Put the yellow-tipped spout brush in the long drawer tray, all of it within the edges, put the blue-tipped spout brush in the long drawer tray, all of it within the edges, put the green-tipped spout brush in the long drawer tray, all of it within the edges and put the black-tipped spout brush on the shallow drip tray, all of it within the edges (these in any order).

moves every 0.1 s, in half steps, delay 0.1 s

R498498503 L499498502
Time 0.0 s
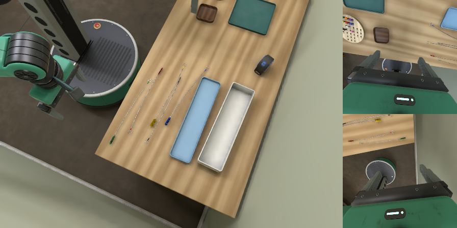C572 R435661315500600500460500409110e341604317 L529682415500600500460500408110e517639508

hold
R497498500500502500500
R494500495500506500500 L499498504
R489502491500512497500
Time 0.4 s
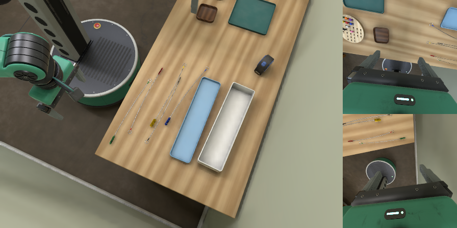C572 R435661314500600500459500409110e341604317 L529682415500600500460500408110e517639507

R484504488500516497500e487510500
R481508485501518498500e484510500
R479510481502522497500e483514499
R478514480502526497500e478520498
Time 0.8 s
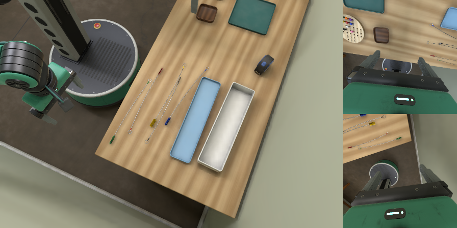C572 R431663311502600501447502415110e337607316 L529682415500600500460500408110e517639508

R475518480502530497500e477526497
R475522480502532497500e477530497
R475526480505534497500
R477532481505536497500
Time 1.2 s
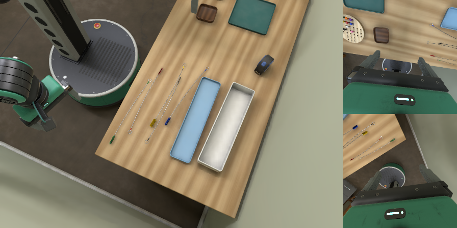C572 R426668305506600502429506430110e331613316 L529682415500600500460500408110e517639508

R481536485507536498500e482544493
R485540490507538498500e486552492
R491546493508538499500e490556490
R497548498508536499500e497560488
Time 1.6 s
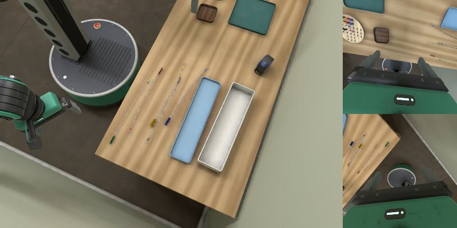C572 R422677301509599506412511454110e326623315 L529682415500600500460500408110e517639508

R503548502510536500500e504566485
R511550509510534500500e512566484
R520554516512534502500e519570482
R528554525510532503500e529566482
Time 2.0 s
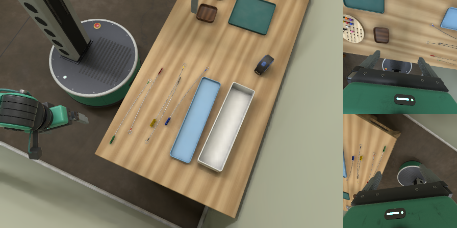C572 R424688301512599512403514481110e326635313 L529682415500600500460500408110e517639508

R536550529510530503500e538558482
R541548535511528506500e545556482 Le498500496
R544542538508524506500e551552481
R550538540505522507500e556540481
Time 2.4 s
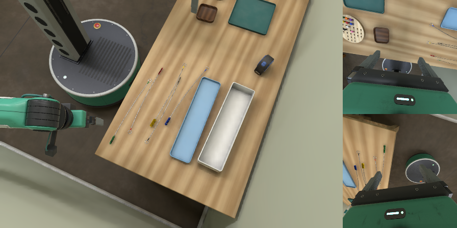C572 R433700308511598518401511505110e333648309 L529682415500600500460500408110e517639508

R550530540504522508500e559530483
R553524542501522508500e566522484
R550522543498518509500e567518487
R546516539497516508500e567510490
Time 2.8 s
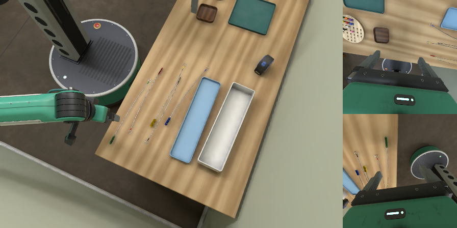C572 R444708316508598518402504522110e345655306 L529682415500600500460500408110e517640508

R544510535497516508500e559502491
R542506531492516507500e557496492
R536504529491514505500e558494495
R531500525491512505500e552484496
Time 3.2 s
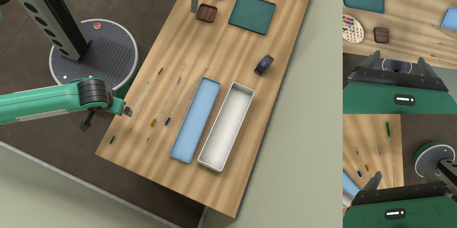C572 R454710323504599514406500533110e358655304 L529682415500600500460500408110e517640508

R529498521491512505500e551484497
R526496516489512504500e547486499
R520496513490510503500e538486500
R517494511492508501500e533484501
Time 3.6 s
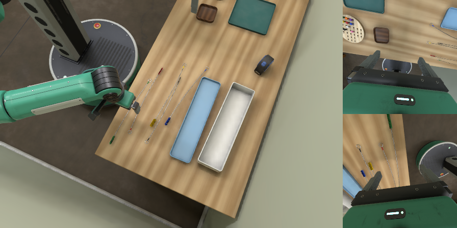C572 R460711327501600506409499542110e368652303 L529682415500600500460500408110e517640508

R514494508493506502500e530484501
R509494507493504502500e527486501
R506496505494504501500e520488501
R505496504
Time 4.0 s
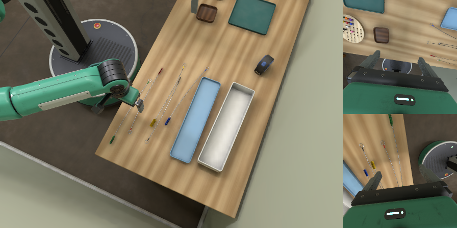C572 R463710328500600501411500546110e374648303 L529682415500600500460500408110e517639508

hold
hold
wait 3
R499496504
R498494506
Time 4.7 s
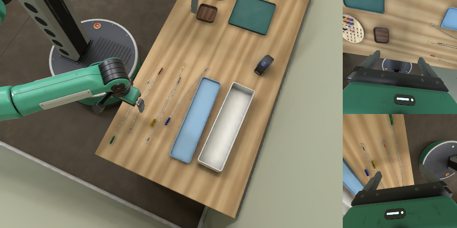C572 R464710328500600501412500547110e375648303 L529682415500600500460500408110e517640508

hold
hold
hold
R499522502499502502460
R499544502499502502460
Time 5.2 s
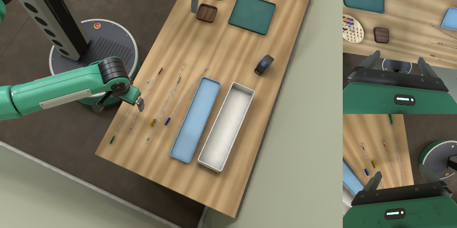C572 R464709329500600501412500547110e375647303 L529682415500600500460500408110e517640508

R500552503500500500460
R499550502498500499460
R498536503498500499460
R498522503500500500477
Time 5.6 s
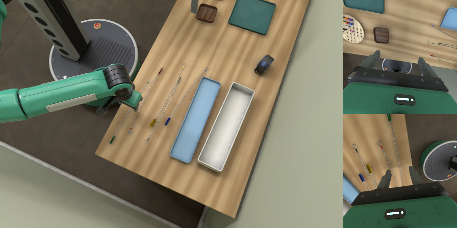C572 R464720329500600500412500547041e376651303 L529682415500600500460500408110e517640508

hold
R499500502
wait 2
R499500502
R500504503
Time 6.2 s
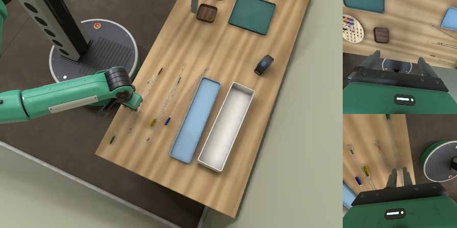C572 R464724329500600500412500547018e376652304 L529682415500600500460500408110e517640508

R499508504500502500500
R499508504
R499508504
R500508503
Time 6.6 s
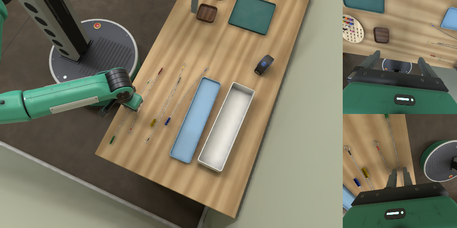C572 R464726329499600500412499548018e377653304 L529682415500600500460500408110e517640508

R500508503
R500508503
R499508502
R498508503
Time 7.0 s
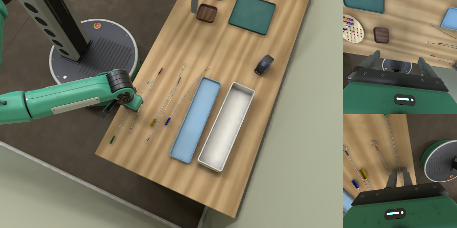C572 R464728329500600500412500548018e377654304 L529682415500600500460500408110e517640508

R499498502
hold
hold
hold
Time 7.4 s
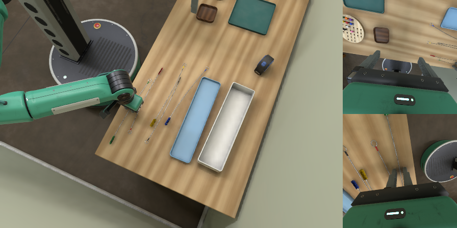C572 R464728329500600500412500548018e377654304 L529682415500600500460500408110e517640508

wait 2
R499498504500500500496
hold
R498500503500500500496
hold
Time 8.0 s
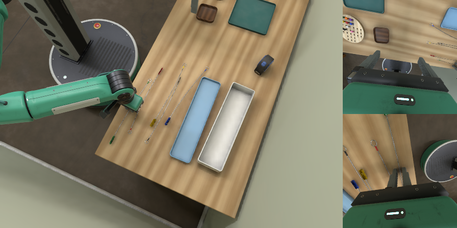C572 R464728329500600500412500548010e377654304 L529682415500600500460500408110e517640508

R499500502500500500497
hold
R498498503500500500497
hold
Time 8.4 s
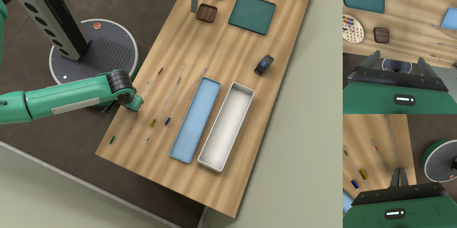C572 R464728329500600500412500548000e377654304 L529682415500600500460500408110e517640508

R499498502
R499490502
R499476502
R499452502
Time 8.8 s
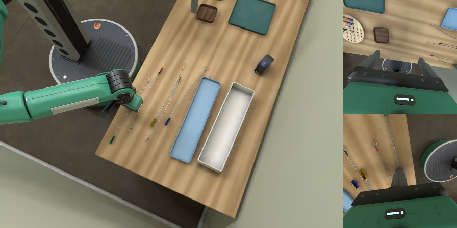C572 R464727329500600501412500548000e377654304 L529682415500600500460500408110e517640508

R502434501
R517436498497500498500
R538450494497500495500
R566464488496500492500
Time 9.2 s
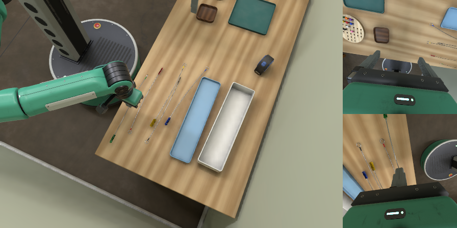C572 R466715329502600499412502548000e376651303 L529682415500600500460500408110e517640508

R589472484493500489500
R601478483492498488500e580492515
R605482481493498487500e576490517
R605484481493498487500
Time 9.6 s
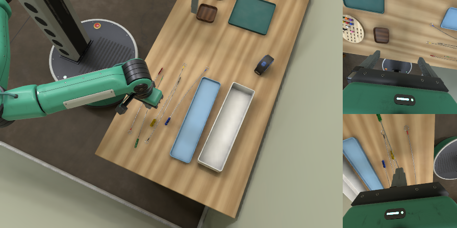C572 R486709325509599495412510547000e389649305 L529682415500600500460500408110e517640508

R605484481491498485500
R605482481492498484500
R603482483491498485500
R603484483491498485500
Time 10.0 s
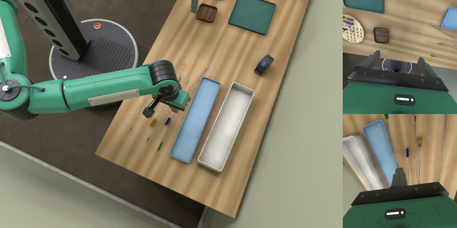C572 R509706320519598491413521545000e405648311 L529682415500600500460500408110e517640508

R607482481491498485500
R605482481491498485500
R605480481492498484500
R605482481492498484500
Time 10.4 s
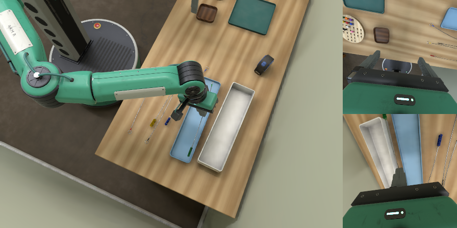C572 R533703315529595486415532543000e422649319 L529682415500600500460500408110e517640508

R602482481491498485500
R589490484493500487500
R566502488493500489500
R536508493
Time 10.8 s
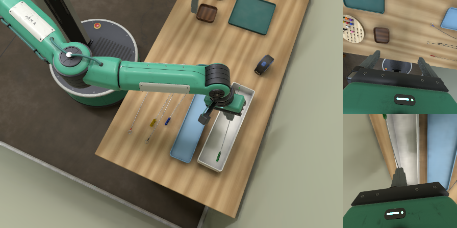C572 R554702311537591482418541541000e439649334 L529682415500600500460500408110e517640508

hold
R497498500498500496500
hold
hold
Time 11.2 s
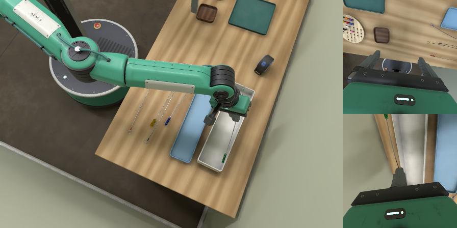C572 R557703310539590481420544540000e443650338 L529682415500600500460500408110e517640508

hold
hold
hold
hold
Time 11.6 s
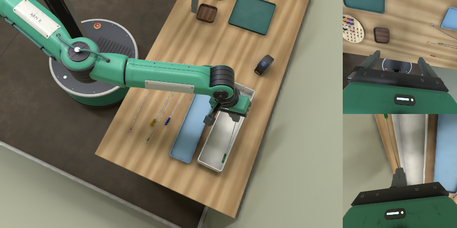C572 R557703310539590481420544540000e443650338 L529682415500600500460500408110e517640508

hold
R496498502
hold
hold
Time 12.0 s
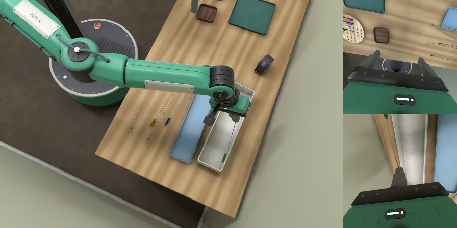C572 R557703310539590481420544540000e443651338 L529682415500600500460500408110e517640508

hold
hold
hold
hold
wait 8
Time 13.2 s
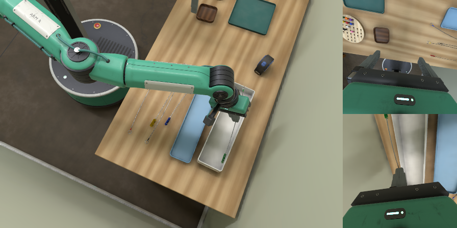C572 R557703310539590481420544540000e443651338 L529682415500600500460500408110e517640508

hold
hold
hold
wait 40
R496500502500506500500
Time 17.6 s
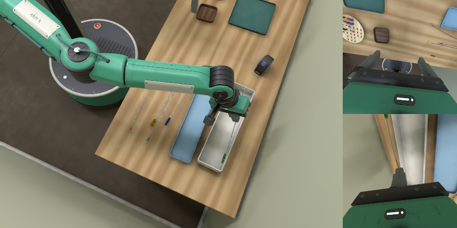C572 R557703310539590481420544540000e443651338 L529682415500600500460500408110e517640508

R496504502500512500500
R496514502500512500500
R496528502500508500500
R496546502500504500500
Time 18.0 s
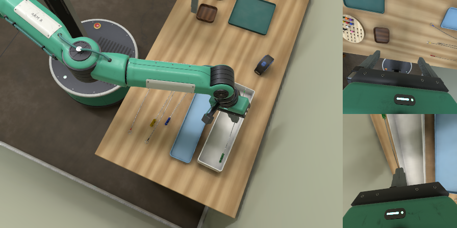C572 R557706310538590478423544546000e444651339 L529682415500600500460500408110e517640508

R495560503
R495564503
R495556503
R495540503
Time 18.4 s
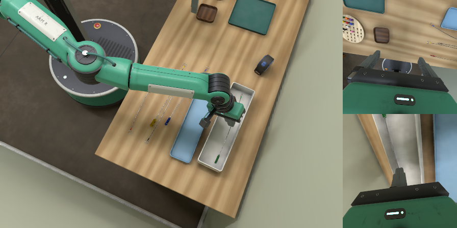C572 R556719310537590478423543547000e444657340 L529682415500600500460500408110e517640508

R498524503
hold
R496500502
hold
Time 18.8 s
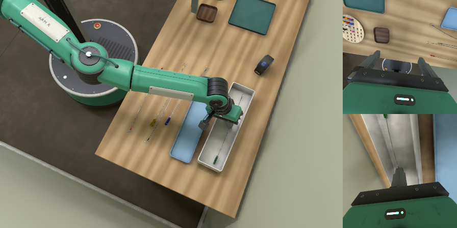C572 R556724310537590478423543547000e445661342 L529682415500600500460500408110e517640508

hold
hold
hold
hold
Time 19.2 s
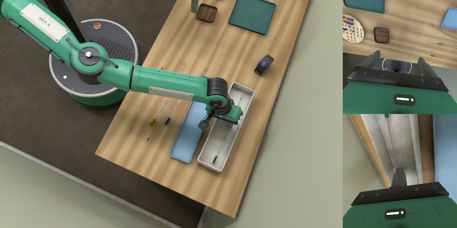C572 R556724310537590478423544547000e445661341 L529682415500600500460500408110e517640508

hold
hold
hold
hold
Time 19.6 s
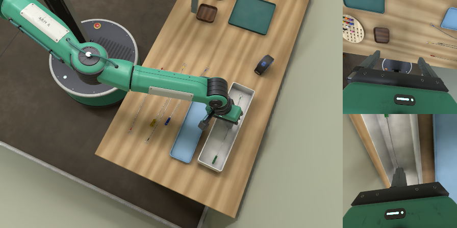C572 R556724310537590478423544547000e445661341 L529682415500600500460500408110e517640508

hold
hold
hold
hold
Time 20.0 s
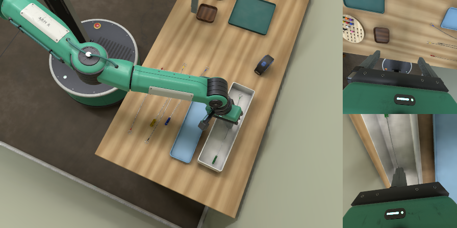C572 R556724310537590478423544547000e445661341 L529682415500600500460500408110e517640508

hold
hold
hold
hold
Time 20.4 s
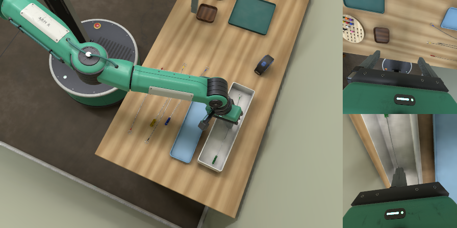C572 R556724310537590478423544547000e445661341 L529682415500600500460500408110e517640508

hold
hold
hold
hold
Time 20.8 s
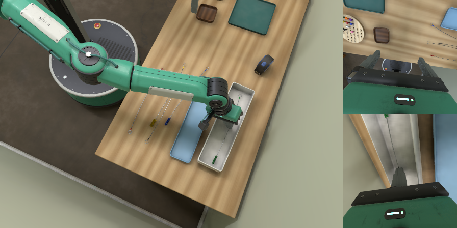C572 R556724310537590478423544547000e445661341 L529682415500600500460500408110e517640508

hold
hold
hold
hold
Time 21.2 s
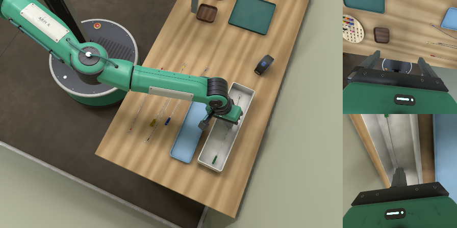C572 R556724310537590478423544547000e445661341 L529682415500600500460500408110e517640508

hold
hold
hold
hold
hold
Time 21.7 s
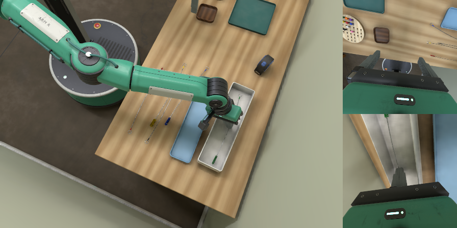C572 R556724310537590478423544547000e445661341 L529682415500600500460500408110e517640508

hold
hold
hold
hold
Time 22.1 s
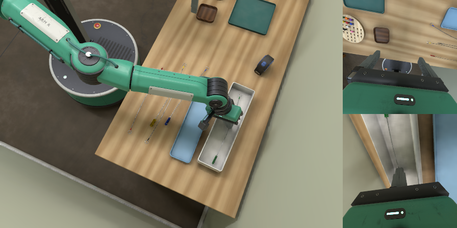C572 R556724310537590478423544547000e445661341 L529682415500600500460500408110e517640508

hold
hold
hold
hold
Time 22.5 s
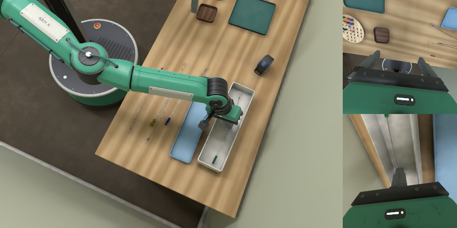C572 R556724310537590478423544547000e445661341 L529682415500600500460500408110e517640508

hold
hold
hold
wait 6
R496496502500500500518
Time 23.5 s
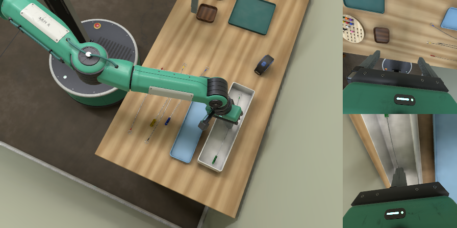C572 R556724310537590478423544547000e445661341 L529682415500600500460500408110e517640508

hold
hold
hold
hold
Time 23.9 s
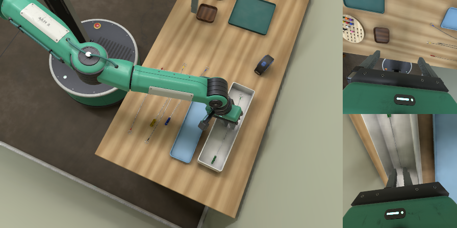C572 R556724310537590478423543547018e445661341 L529682415500600500460500408110e517640508

hold
R498474503
R495450503
R487434510503502505500
R477436520507502513500
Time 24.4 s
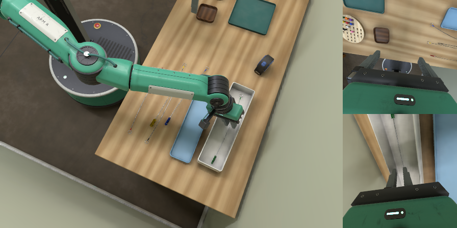C572 R556719310537590478423544547018e444658340 L529682415500600500460500408110e517640508

R454452538510502516500
R434474554510504516500
R423490559510504516500
R422500563510502516500
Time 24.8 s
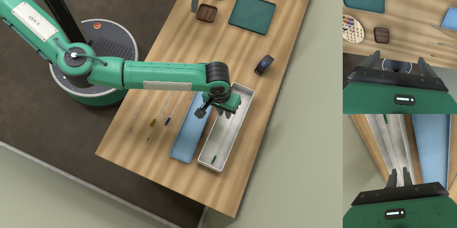C572 R547709318527595483420532551018e439652333 L529682415500600500460500408110e517640508

R420514565512502517500
R425526563512502517500e476504478
R429540561511502519500
R434548557510504516500
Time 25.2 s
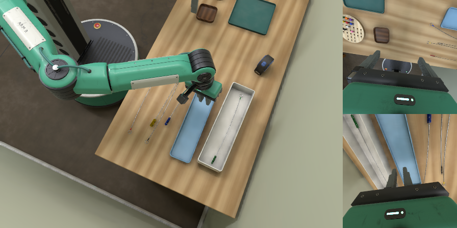C572 R531711331516598490418519554018e430651325 L529682415500600500460500408110e517640508

R443548549510504516500
R453538537510502516500
R469526526508502512500
R481516518505502509500
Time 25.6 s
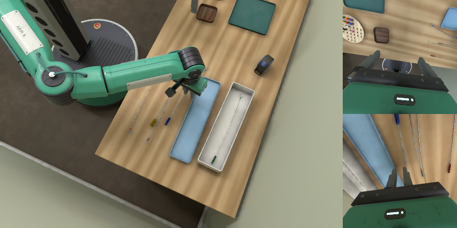C572 R519721341504600497418505557018e426655323 L529682415500600500460500408110e517640508

R490504510503500505500
hold
R499498502
hold
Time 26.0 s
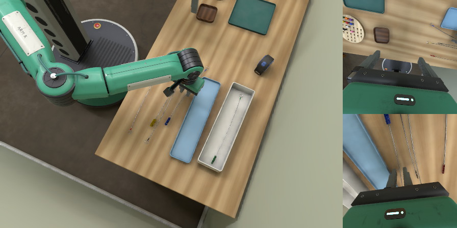C572 R516723344500600500418500557018e426656323 L529682415500600500460500408110e517640508

R499498502
hold
hold
R500498500
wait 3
R499500502
R499504502
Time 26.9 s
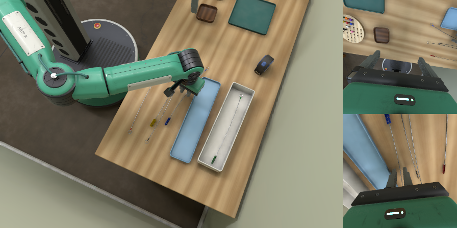C572 R517723343500600500418500557018e427657323 L529682415500600500460500408110e517640508

R499508502
R500508500500502500500
R500508500
R499508502
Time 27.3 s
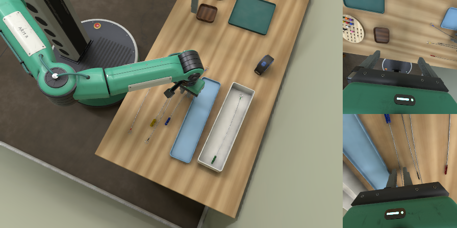C572 R517725343500600500418500558018e427657323 L529682415500600500460500408110e517640508

R496510502
R497510500
R499508502
R499508502
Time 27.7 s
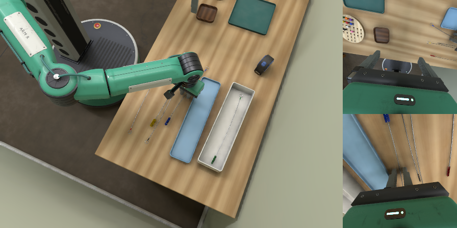C572 R517728343500600500418500558018e427659324 L529682415500600500460500408110e517640508

R499508502
R499498502
hold
hold
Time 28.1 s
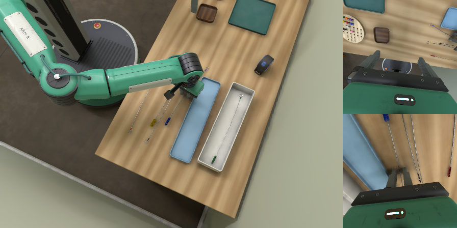C572 R517729343500600500418500558018e427659324 L529682415500600500460500408110e517640508

hold
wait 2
R499498502500500500496
hold
R499500502500500500496
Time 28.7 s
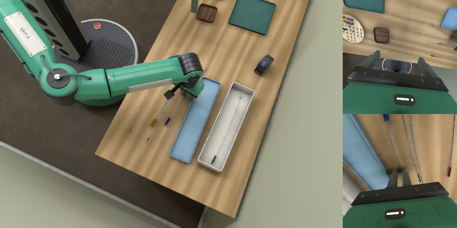C572 R517729343500600500418500558014e427659324 L529682415500600500460500408110e517640508

hold
R497500500498500499497
hold
R497498500500500500497
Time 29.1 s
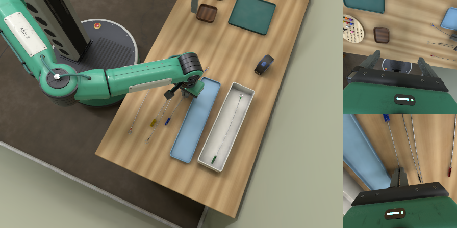C572 R517729343500600500418500558003e427659324 L529682415500600500460500408110e517640508

R499488502
R499474502
R499450502
R499432502
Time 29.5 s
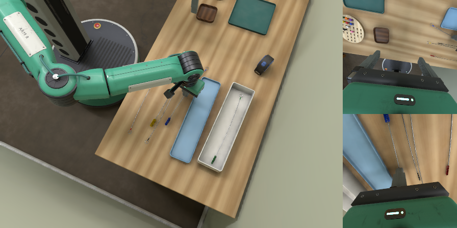C572 R517725343500600500418500558000e427658323 L529682415500600500460500408110e517640508

R513426490498498496500
R532430472495496491500
R555446450490494484500
R574464433486492479500
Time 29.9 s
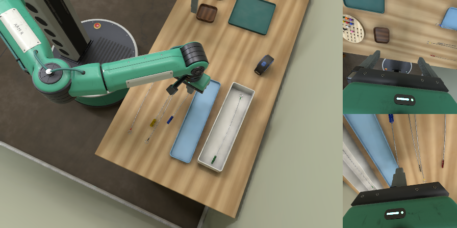C572 R522710338505600497417506556000e427651323 L529682415500600500460500408110e517640508

R583472425484490475500
R584472426483488473500
R585472425483490473500
R583472428486490473500
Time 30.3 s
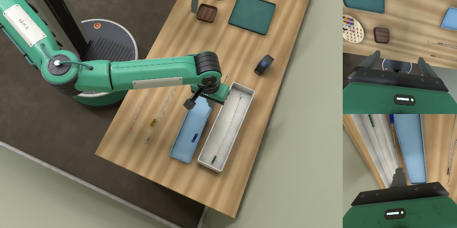C572 R540704322524596487416527548000e433649328 L529682415500600500460500408110e517640508

R569486440487490477500
R552502454489494481500
R528508474492496488500
hold
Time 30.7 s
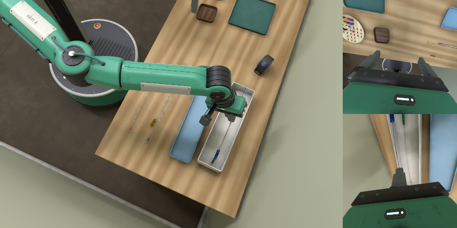C572 R554703309538591482419542541000e440650335 L529682415500600500460500408110e517640508

R499498502
hold
hold
hold
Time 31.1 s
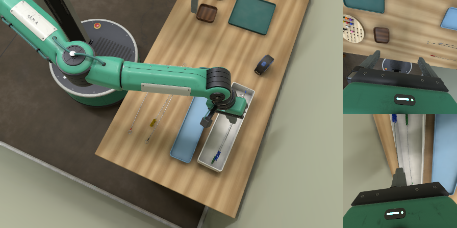C572 R555703309539590481419544540000e441650335 L529682415500600500460500408110e517640508

hold
R498498503
hold
R498498503
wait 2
R496518502500506500500
R496542502500510500500
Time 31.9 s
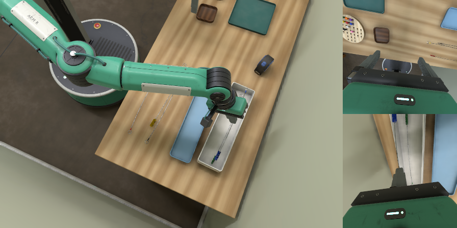C572 R555703309539590481419544540000e441651336 L529682415500600500460500408110e517640508

R498558503500510500500
R499562502
R496558502498504499500
R495548503
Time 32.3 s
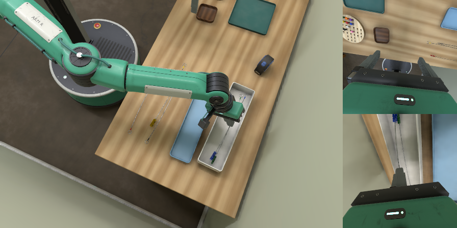C572 R555715309538590478422543545000e442656338 L529682415500600500460500408110e517640508

R498532503
R498518503
R496506502
hold
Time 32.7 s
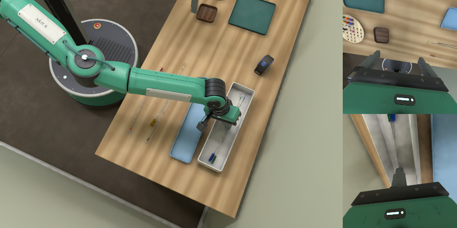C572 R555724309538590478422544545000e443660339 L529682415500600500460500408110e517640508

hold
hold
hold
hold
hold
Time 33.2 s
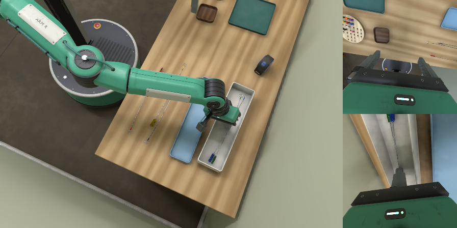C572 R554724309538590477422544545000e443661339 L529682415500600500460500408110e517640508

hold
hold
R496496502
hold
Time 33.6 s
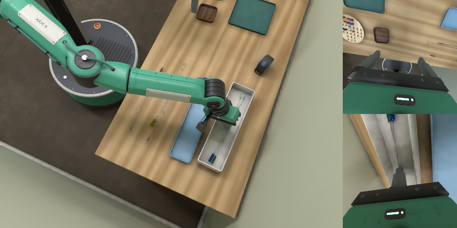C572 R554724309538590477422544545000e443661339 L529682415500600500460500408110e517640508

hold
hold
hold
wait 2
R499496502500500500518
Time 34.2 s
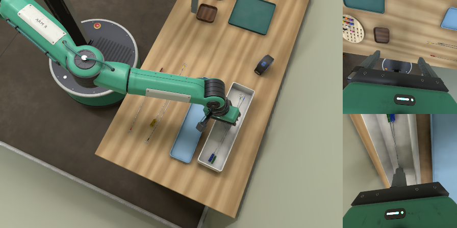C572 R554724309538590477422544545000e443660339 L529682415500600500460500408110e517640508

hold
hold
hold
hold
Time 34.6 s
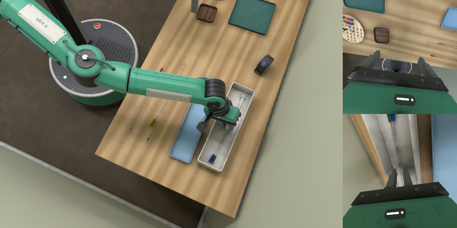C572 R555724309538590478422544545018e443660339 L529682415500600500460500408110e517640508

hold
hold
R496472502
R493446502502500501500
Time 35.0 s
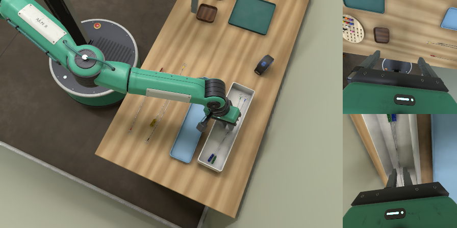C572 R555724309538590478422544545018e443660339 L529682415500600500460500408110e517640508

R479432501505500507500
R460436502507500511500
R430456498507500513500
R404482495509500515500
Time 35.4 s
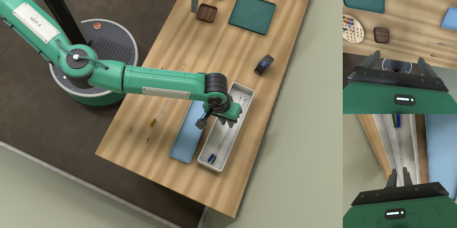C572 R550711309534592480421539546018e439654334 L529682415500600500460500408110e517640508

R391496492509500515500
R388500493509500515500
R391504492509500515500
R393508494510500516500
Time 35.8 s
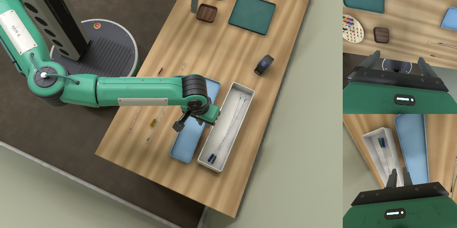C572 R529709307525596486417528548018e422651320 L529682415500600500460500408110e517640508

R394520495510500516500
R397532495509500515500
R401542496509500515500e440510475
R406544496508500516500e448510482
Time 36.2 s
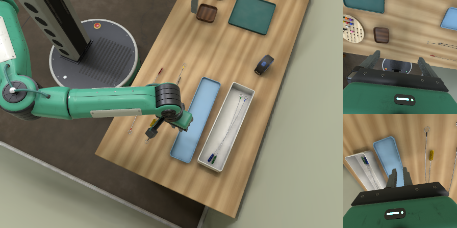C572 R506713306514599492415517549018e405652311 L529682415500600500460500408110e517640508

R417540498508498516500e462510487
R432532499509498515500
R453522501508500512500
R472512500504500508500
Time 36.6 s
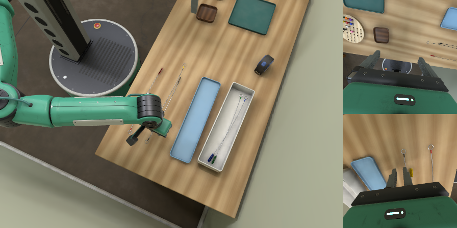C572 R488722305504600498413504549018e394654307 L529682415500600500460500408110e517640508

R488504503502500504500
R496498502
hold
hold
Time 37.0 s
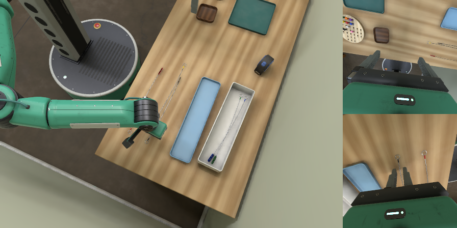C572 R484724304500600500413500549018e392654307 L529682415500600500460500408110e517640508

hold
hold
R500498503
R502498504
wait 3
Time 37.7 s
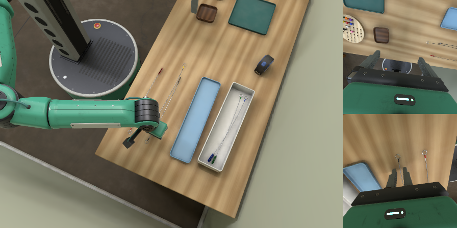C572 R485724304500600500413500549018e393655307 L529682415500600500460500408110e517640508

R499500502
R499504502500502500500
R499508502
R499508502
R499508502
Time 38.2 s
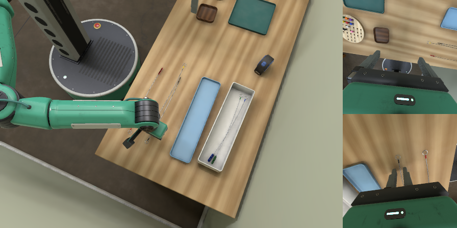C572 R485725304500600500413500550018e393655307 L529682415500600500460500408110e517640508

R499508502
R499508504
R499508504
R499508502
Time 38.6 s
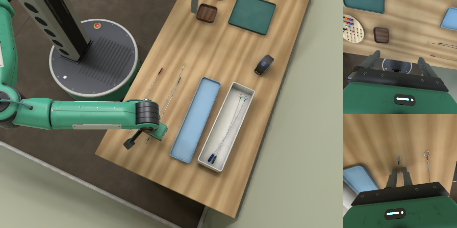C572 R485727304500600500413500550018e393656307 L529682415500600500460500408110e517640508

R499508502
R499498502
hold
hold
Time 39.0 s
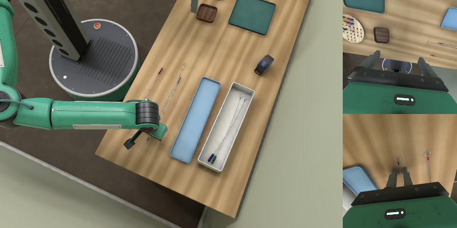C572 R485728304500600500413500550018e393657307 L529682415500600500460500408110e517640508

hold
hold
hold
R499498502500502500496
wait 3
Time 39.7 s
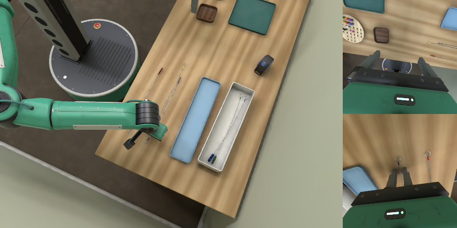C572 R485728304500600501414500551018e393657307 L529682415500600500460500408110e517640508

hold
hold
R499498504498500499496
hold
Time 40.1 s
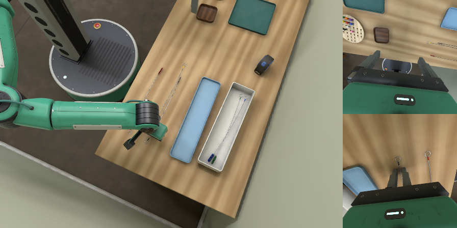C572 R485728304500600500414500551010e393657307 L529682415500600500460500408110e517640508

R500498503500500500497
R499498502
R499498502500500500497
R499488502
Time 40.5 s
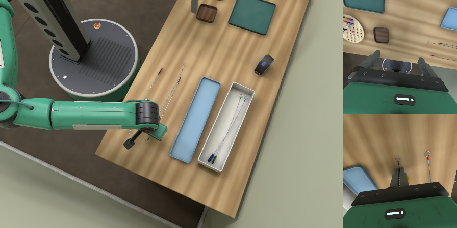C572 R485728304500600500414500551000e393657307 L529682415500600500460500408110e517640508

R499474502
R500452503
R499434504
R499418502
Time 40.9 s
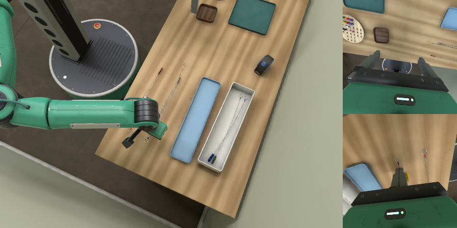C572 R485721304500600500414500551000e392655307 L529682415500600500460500408110e517640508

R499404502
R499398502
R500400503499500502500
R515424497499498502500
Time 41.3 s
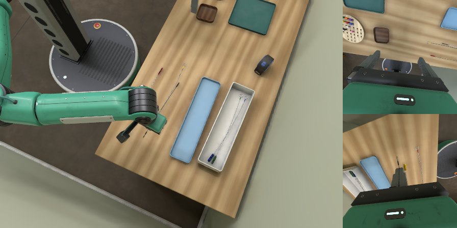C572 R485701304500600500414500551000e391648306 L529682415500600500460500408110e517640508

R535458492500496500500
R562476486500492500500
R583480479499490502500e594482536
R591484478499490502500
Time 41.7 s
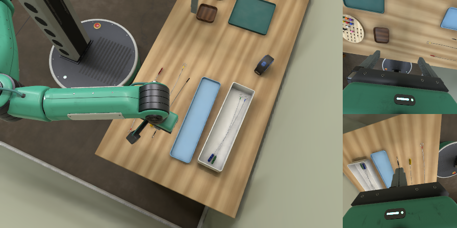C572 R495692301500600501412500547000e400644309 L529682415500600500460500408110e517640508

R591486478498490499500
R577498480498492499500
R558508485498494499500
R531508494498496499500
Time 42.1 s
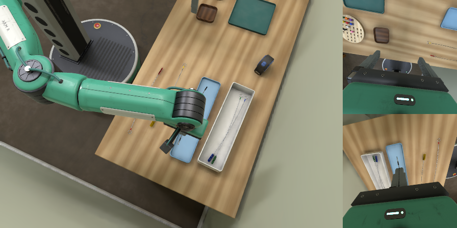C572 R513691296499600501409499541000e422641319 L529682415500600500460500408110e517640508

R508502499
hold
hold
R499500502498500499500
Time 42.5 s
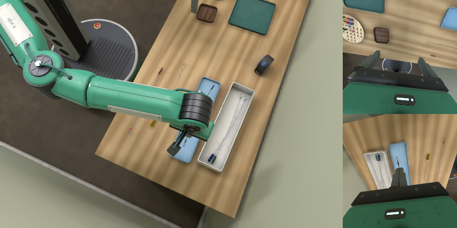C572 R516692295500600501408499540000e427642323 L529682415500600500460500408110e517640508

hold
R498498503
hold
R498496503
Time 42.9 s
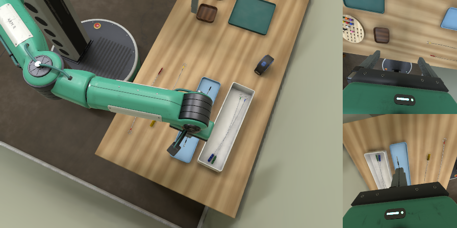C572 R516692295500600500408500540000e427642323 L529682415500600500460500408110e517640508

hold
hold
hold
hold
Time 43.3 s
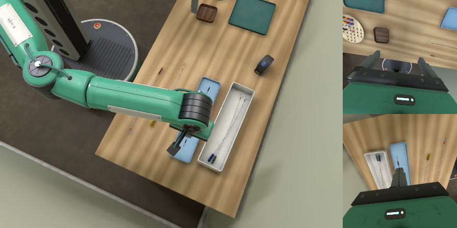C572 R516692295500600500408500540000e427642323 L529682415500600500460500408110e517640508

hold
hold
hold
R498522503
R498550503
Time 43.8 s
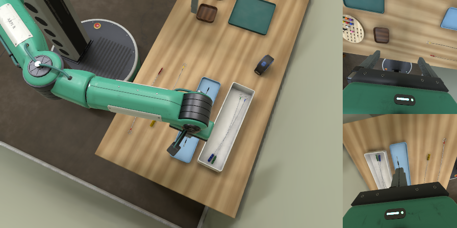C572 R516692295500600500408500540000e427642323 L529682415500600500460500408110e517640508

R498570503
R498578503
R499582502
R499578502
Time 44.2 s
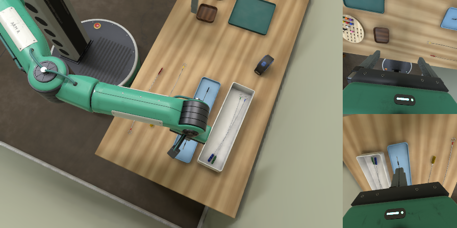C572 R516707295500600500408500540000e426649322 L529682415500600500460500408110e517640508

R498570503
R498558503
R498538503
R498520503
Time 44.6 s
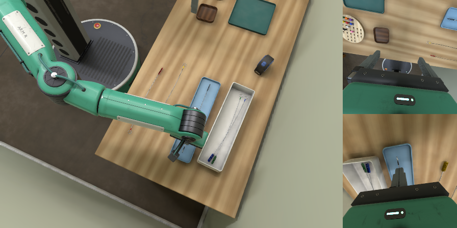C572 R516723295500600500408500540000e428657324 L529682415500600500460500408110e517640508

R498508503
hold
hold
hold
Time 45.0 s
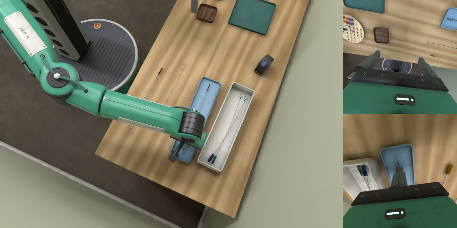C572 R516726295500600500408500540000e428658324 L529682415500600500460500408110e517640508

hold
hold
hold
hold
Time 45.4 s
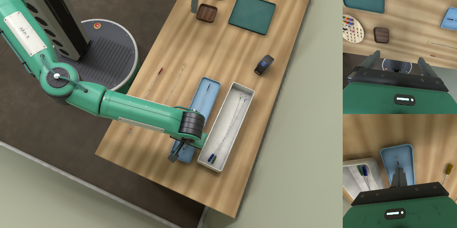C572 R516726295500600500408500540000e428658324 L529682415500600500460500408110e517640508

hold
R498496503500500500518
hold
hold
R498498503
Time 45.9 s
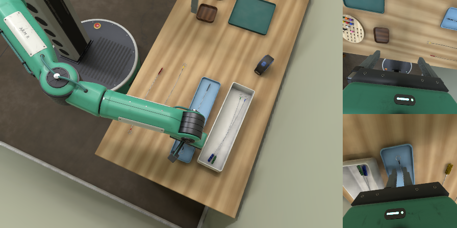C572 R516726295500600500408500540018e428658324 L529682415500600500460500408110e517640508

hold
hold
hold
hold
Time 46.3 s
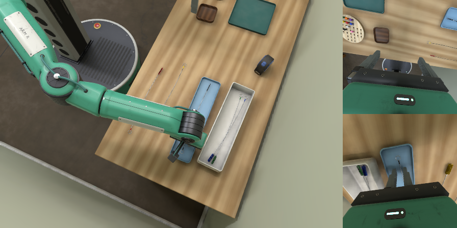C572 R516726295500600500408500540018e428658324 L529682415500600500460500408110e517640508

hold
R495474506
R493452515
R487452538
R480466563500502500500
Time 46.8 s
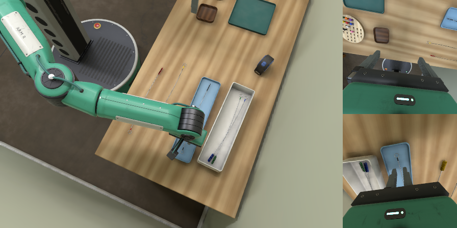C572 R515720298500600500408500540018e426656322 L529682415500600500460500408110e517640508

R475482580
R472494593500502500500
R470502596502504501500
R471506597
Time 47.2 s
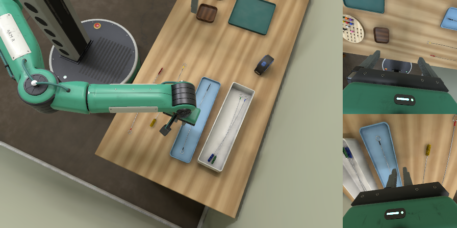C572 R510717316500600499409500541018e418654317 L529682415500600500460500408110e517640508

R472514596500502500500
R472522593500504500500
R475522580
R479518565503502500500
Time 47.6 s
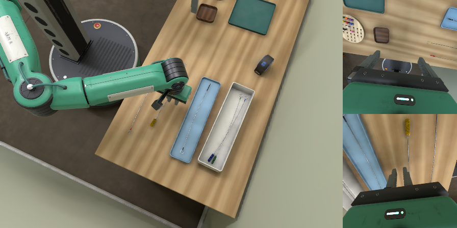C572 R504721336500600499410500544018e414655315 L529682415500600500460500408110e517640508

R486512543
R492506527
R496502515500502500500
hold
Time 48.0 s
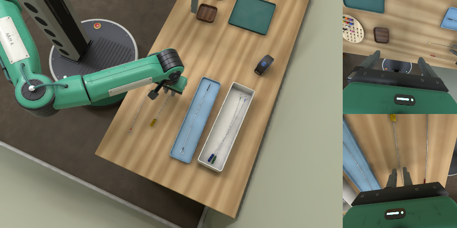C572 R502723344500600500410500544018e414657315 L529682415500600500460500408110e517640508

R499498502
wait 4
R500498500
hold
hold
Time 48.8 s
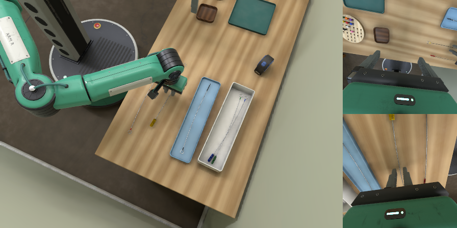C572 R502723344500600500411500545018e414657315 L529682415500600500460500408110e517640508

hold
R499500502
R499504502
R499508502
R499510502
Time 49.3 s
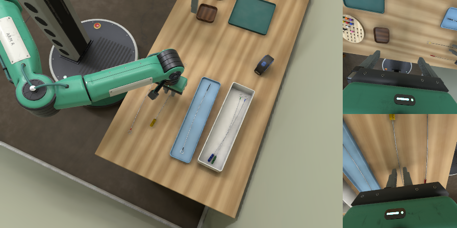C572 R502724344500600500411500545018e414658315 L529682415500600500460500408110e517640508

R499508502
R500508500
R499508502
R499510502
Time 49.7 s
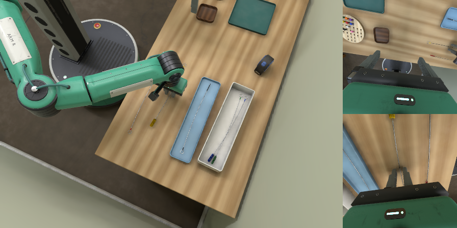C572 R502727343500600500411500545018e414659316 L529682415500600500460500408110e517640508

R499510502
R499508502
R499508502
R499498502
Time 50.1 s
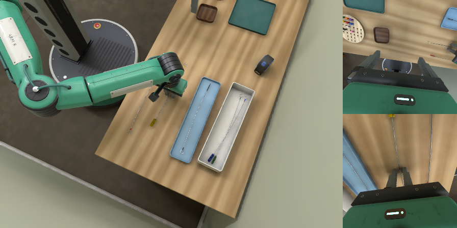C572 R502728343500600500411500545018e414660316 L529682415500600500460500408110e517640508

hold
R499498502
hold
hold
hold
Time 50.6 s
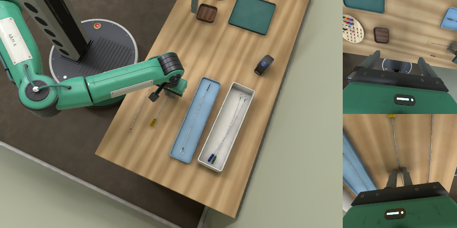C572 R502728343500600500411500545018e414660316 L529682415500600500460500408110e517640508

R499498502500500500496
hold
R499500502500500500496
hold
R499500502500500500497
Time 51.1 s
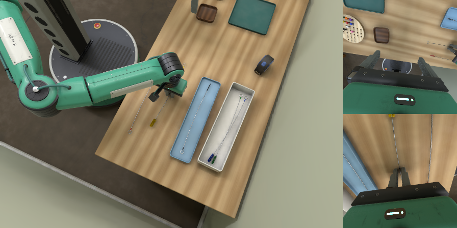C572 R502728343500600500411500545011e414660316 L529682415500600500460500408110e517640508

hold
R499500502500500500497
hold
R499498502
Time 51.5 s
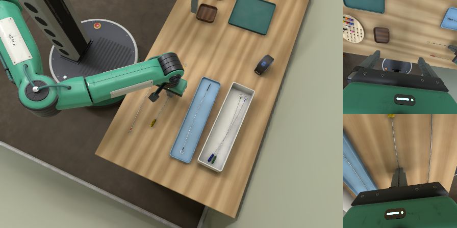C572 R502729343500600500411500545000e414660316 L529682415500600500460500408110e517640508

R499486502
R499470502
R499446502
R500430500
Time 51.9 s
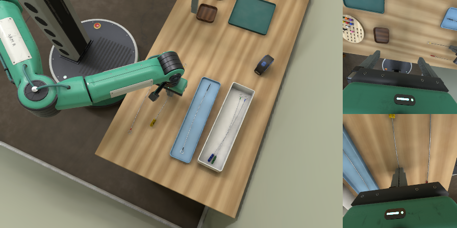C572 R502726343500600500411500545000e414659315 L529682415500600500460500408110e517640508

R519430489497500495500
R541444477495500491500
R568458460493500487500
R586470446489500481500
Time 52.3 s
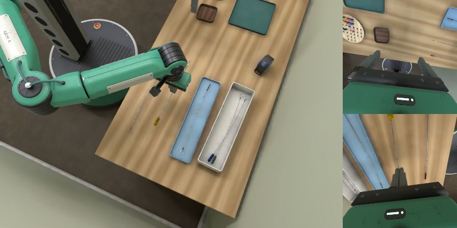C572 R507712341504600498411504545000e415653316 L529682415500600500460500408110e517640508

R593476444489500478500
R593478444489498478500
R595476442487498477500
R596476441487500477500
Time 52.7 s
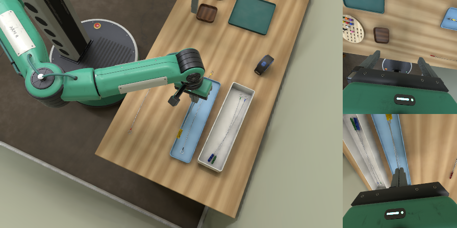C572 R526707328518598492412520544000e424651321 L529682415500600500460500408110e517640508

R595476442487500477500
R592478445487500477500
R575490455491498480500
R553504468493498487500
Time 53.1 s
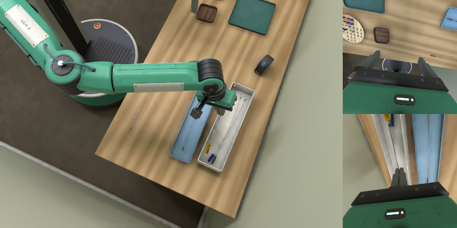C572 R547703315533593484417537542000e436651331 L529682415500600500460500408110e517640508

R527506483495500491500
hold
hold
hold
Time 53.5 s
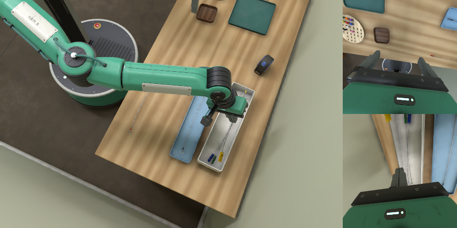C572 R555704310539590481419544540000e441652335 L529682415500600500460500408110e517640508

hold
hold
R498498503
R496498505
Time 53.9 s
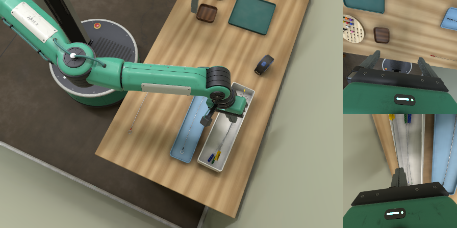C572 R555704310539590481420544540000e441652335 L529682415500600500460500408110e517640508

hold
hold
hold
hold
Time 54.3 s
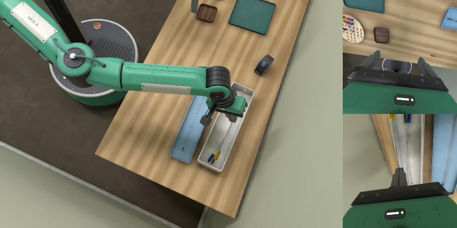C572 R555704310540590481420544540000e440652335 L529682415500600500460500408110e517640508

hold
R497518500500508500500
R497540500500516500500
R499556502500516500500
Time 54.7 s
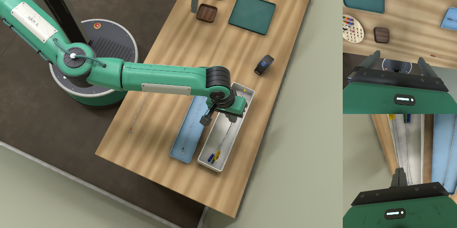C572 R555705310539590480421544542000e441653336 L529682415500600500460500408110e517640508

R499560502500512500500
R496556502500508500500
R496544502
R498530503498500499500
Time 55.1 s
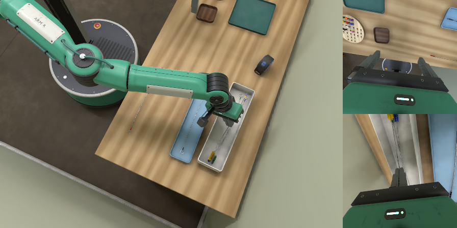C572 R555719310536590476425543550000e443659339 L529682415500600500460500408110e517640508

R498518503
hold
R496500502
hold
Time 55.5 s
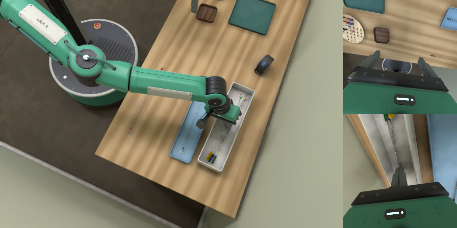C572 R555724310537590476425544550000e443661340 L529682415500600500460500408110e517640508

hold
hold
hold
R496496502
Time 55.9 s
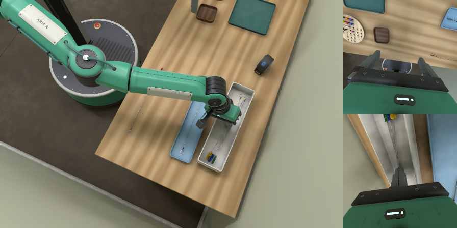C572 R555724310537590476425544549000e443661340 L529682415500600500460500408110e517640508

hold
hold
hold
hold
R496496502500500500517
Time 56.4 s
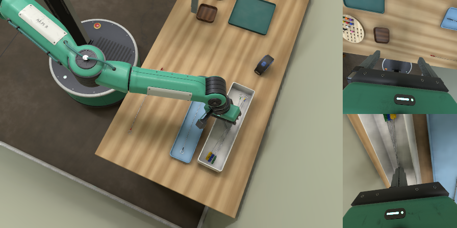C572 R555724310537590476425544549000e443661340 L529682415500600500460500408110e517640508

hold
hold
hold
hold
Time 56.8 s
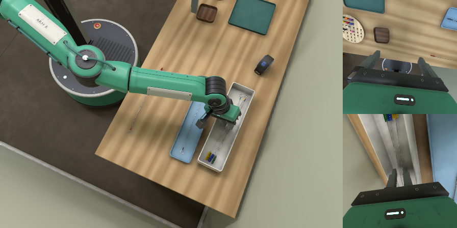C572 R555724310537590476425544549017e443661339 L529682415500600500460500408110e517640508

hold
R496474502
R495448503502500501500
R488424506504498508500
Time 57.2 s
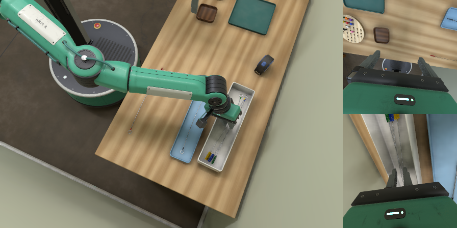C572 R555720310537590476425544550017e443660339 L529682415500600500460500408110e517640508

R480412512507494513500
R465410518509494517500
R449420523511494519500
R438430527511494519500
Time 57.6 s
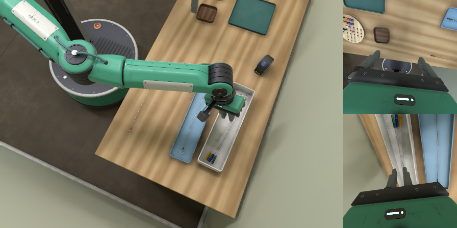C572 R549702313528594483419533549017e442651337 L529682415500600500460500408110e517640508

R432436530511496519500
R440450527511496519500
R455464521511494519500
R476482514
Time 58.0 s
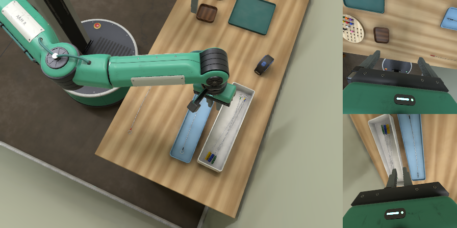C572 R536690318516598491414518547017e435644330 L529682415500600500460500408110e517640508

R492494507
hold
hold
hold
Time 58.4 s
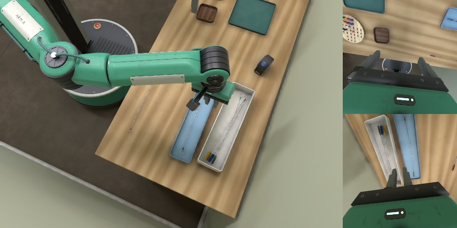C572 R535688319513599493413514546017e435643330 L529682415500600500460500408110e517640508

hold
hold
hold
hold
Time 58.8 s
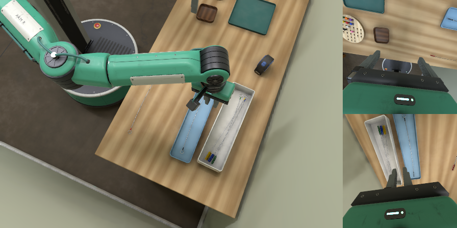C572 R535688319512599493413514546017e435643330 L529682415500600500460500408110e517640508

hold
hold
hold
hold
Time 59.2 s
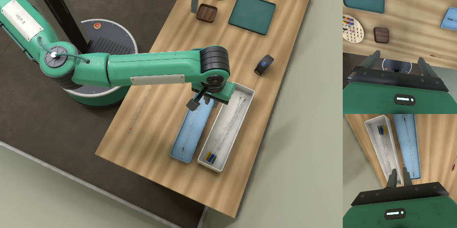C572 R535688319512599493413514546017e435643330 L529682415500600500460500408110e517640508

done
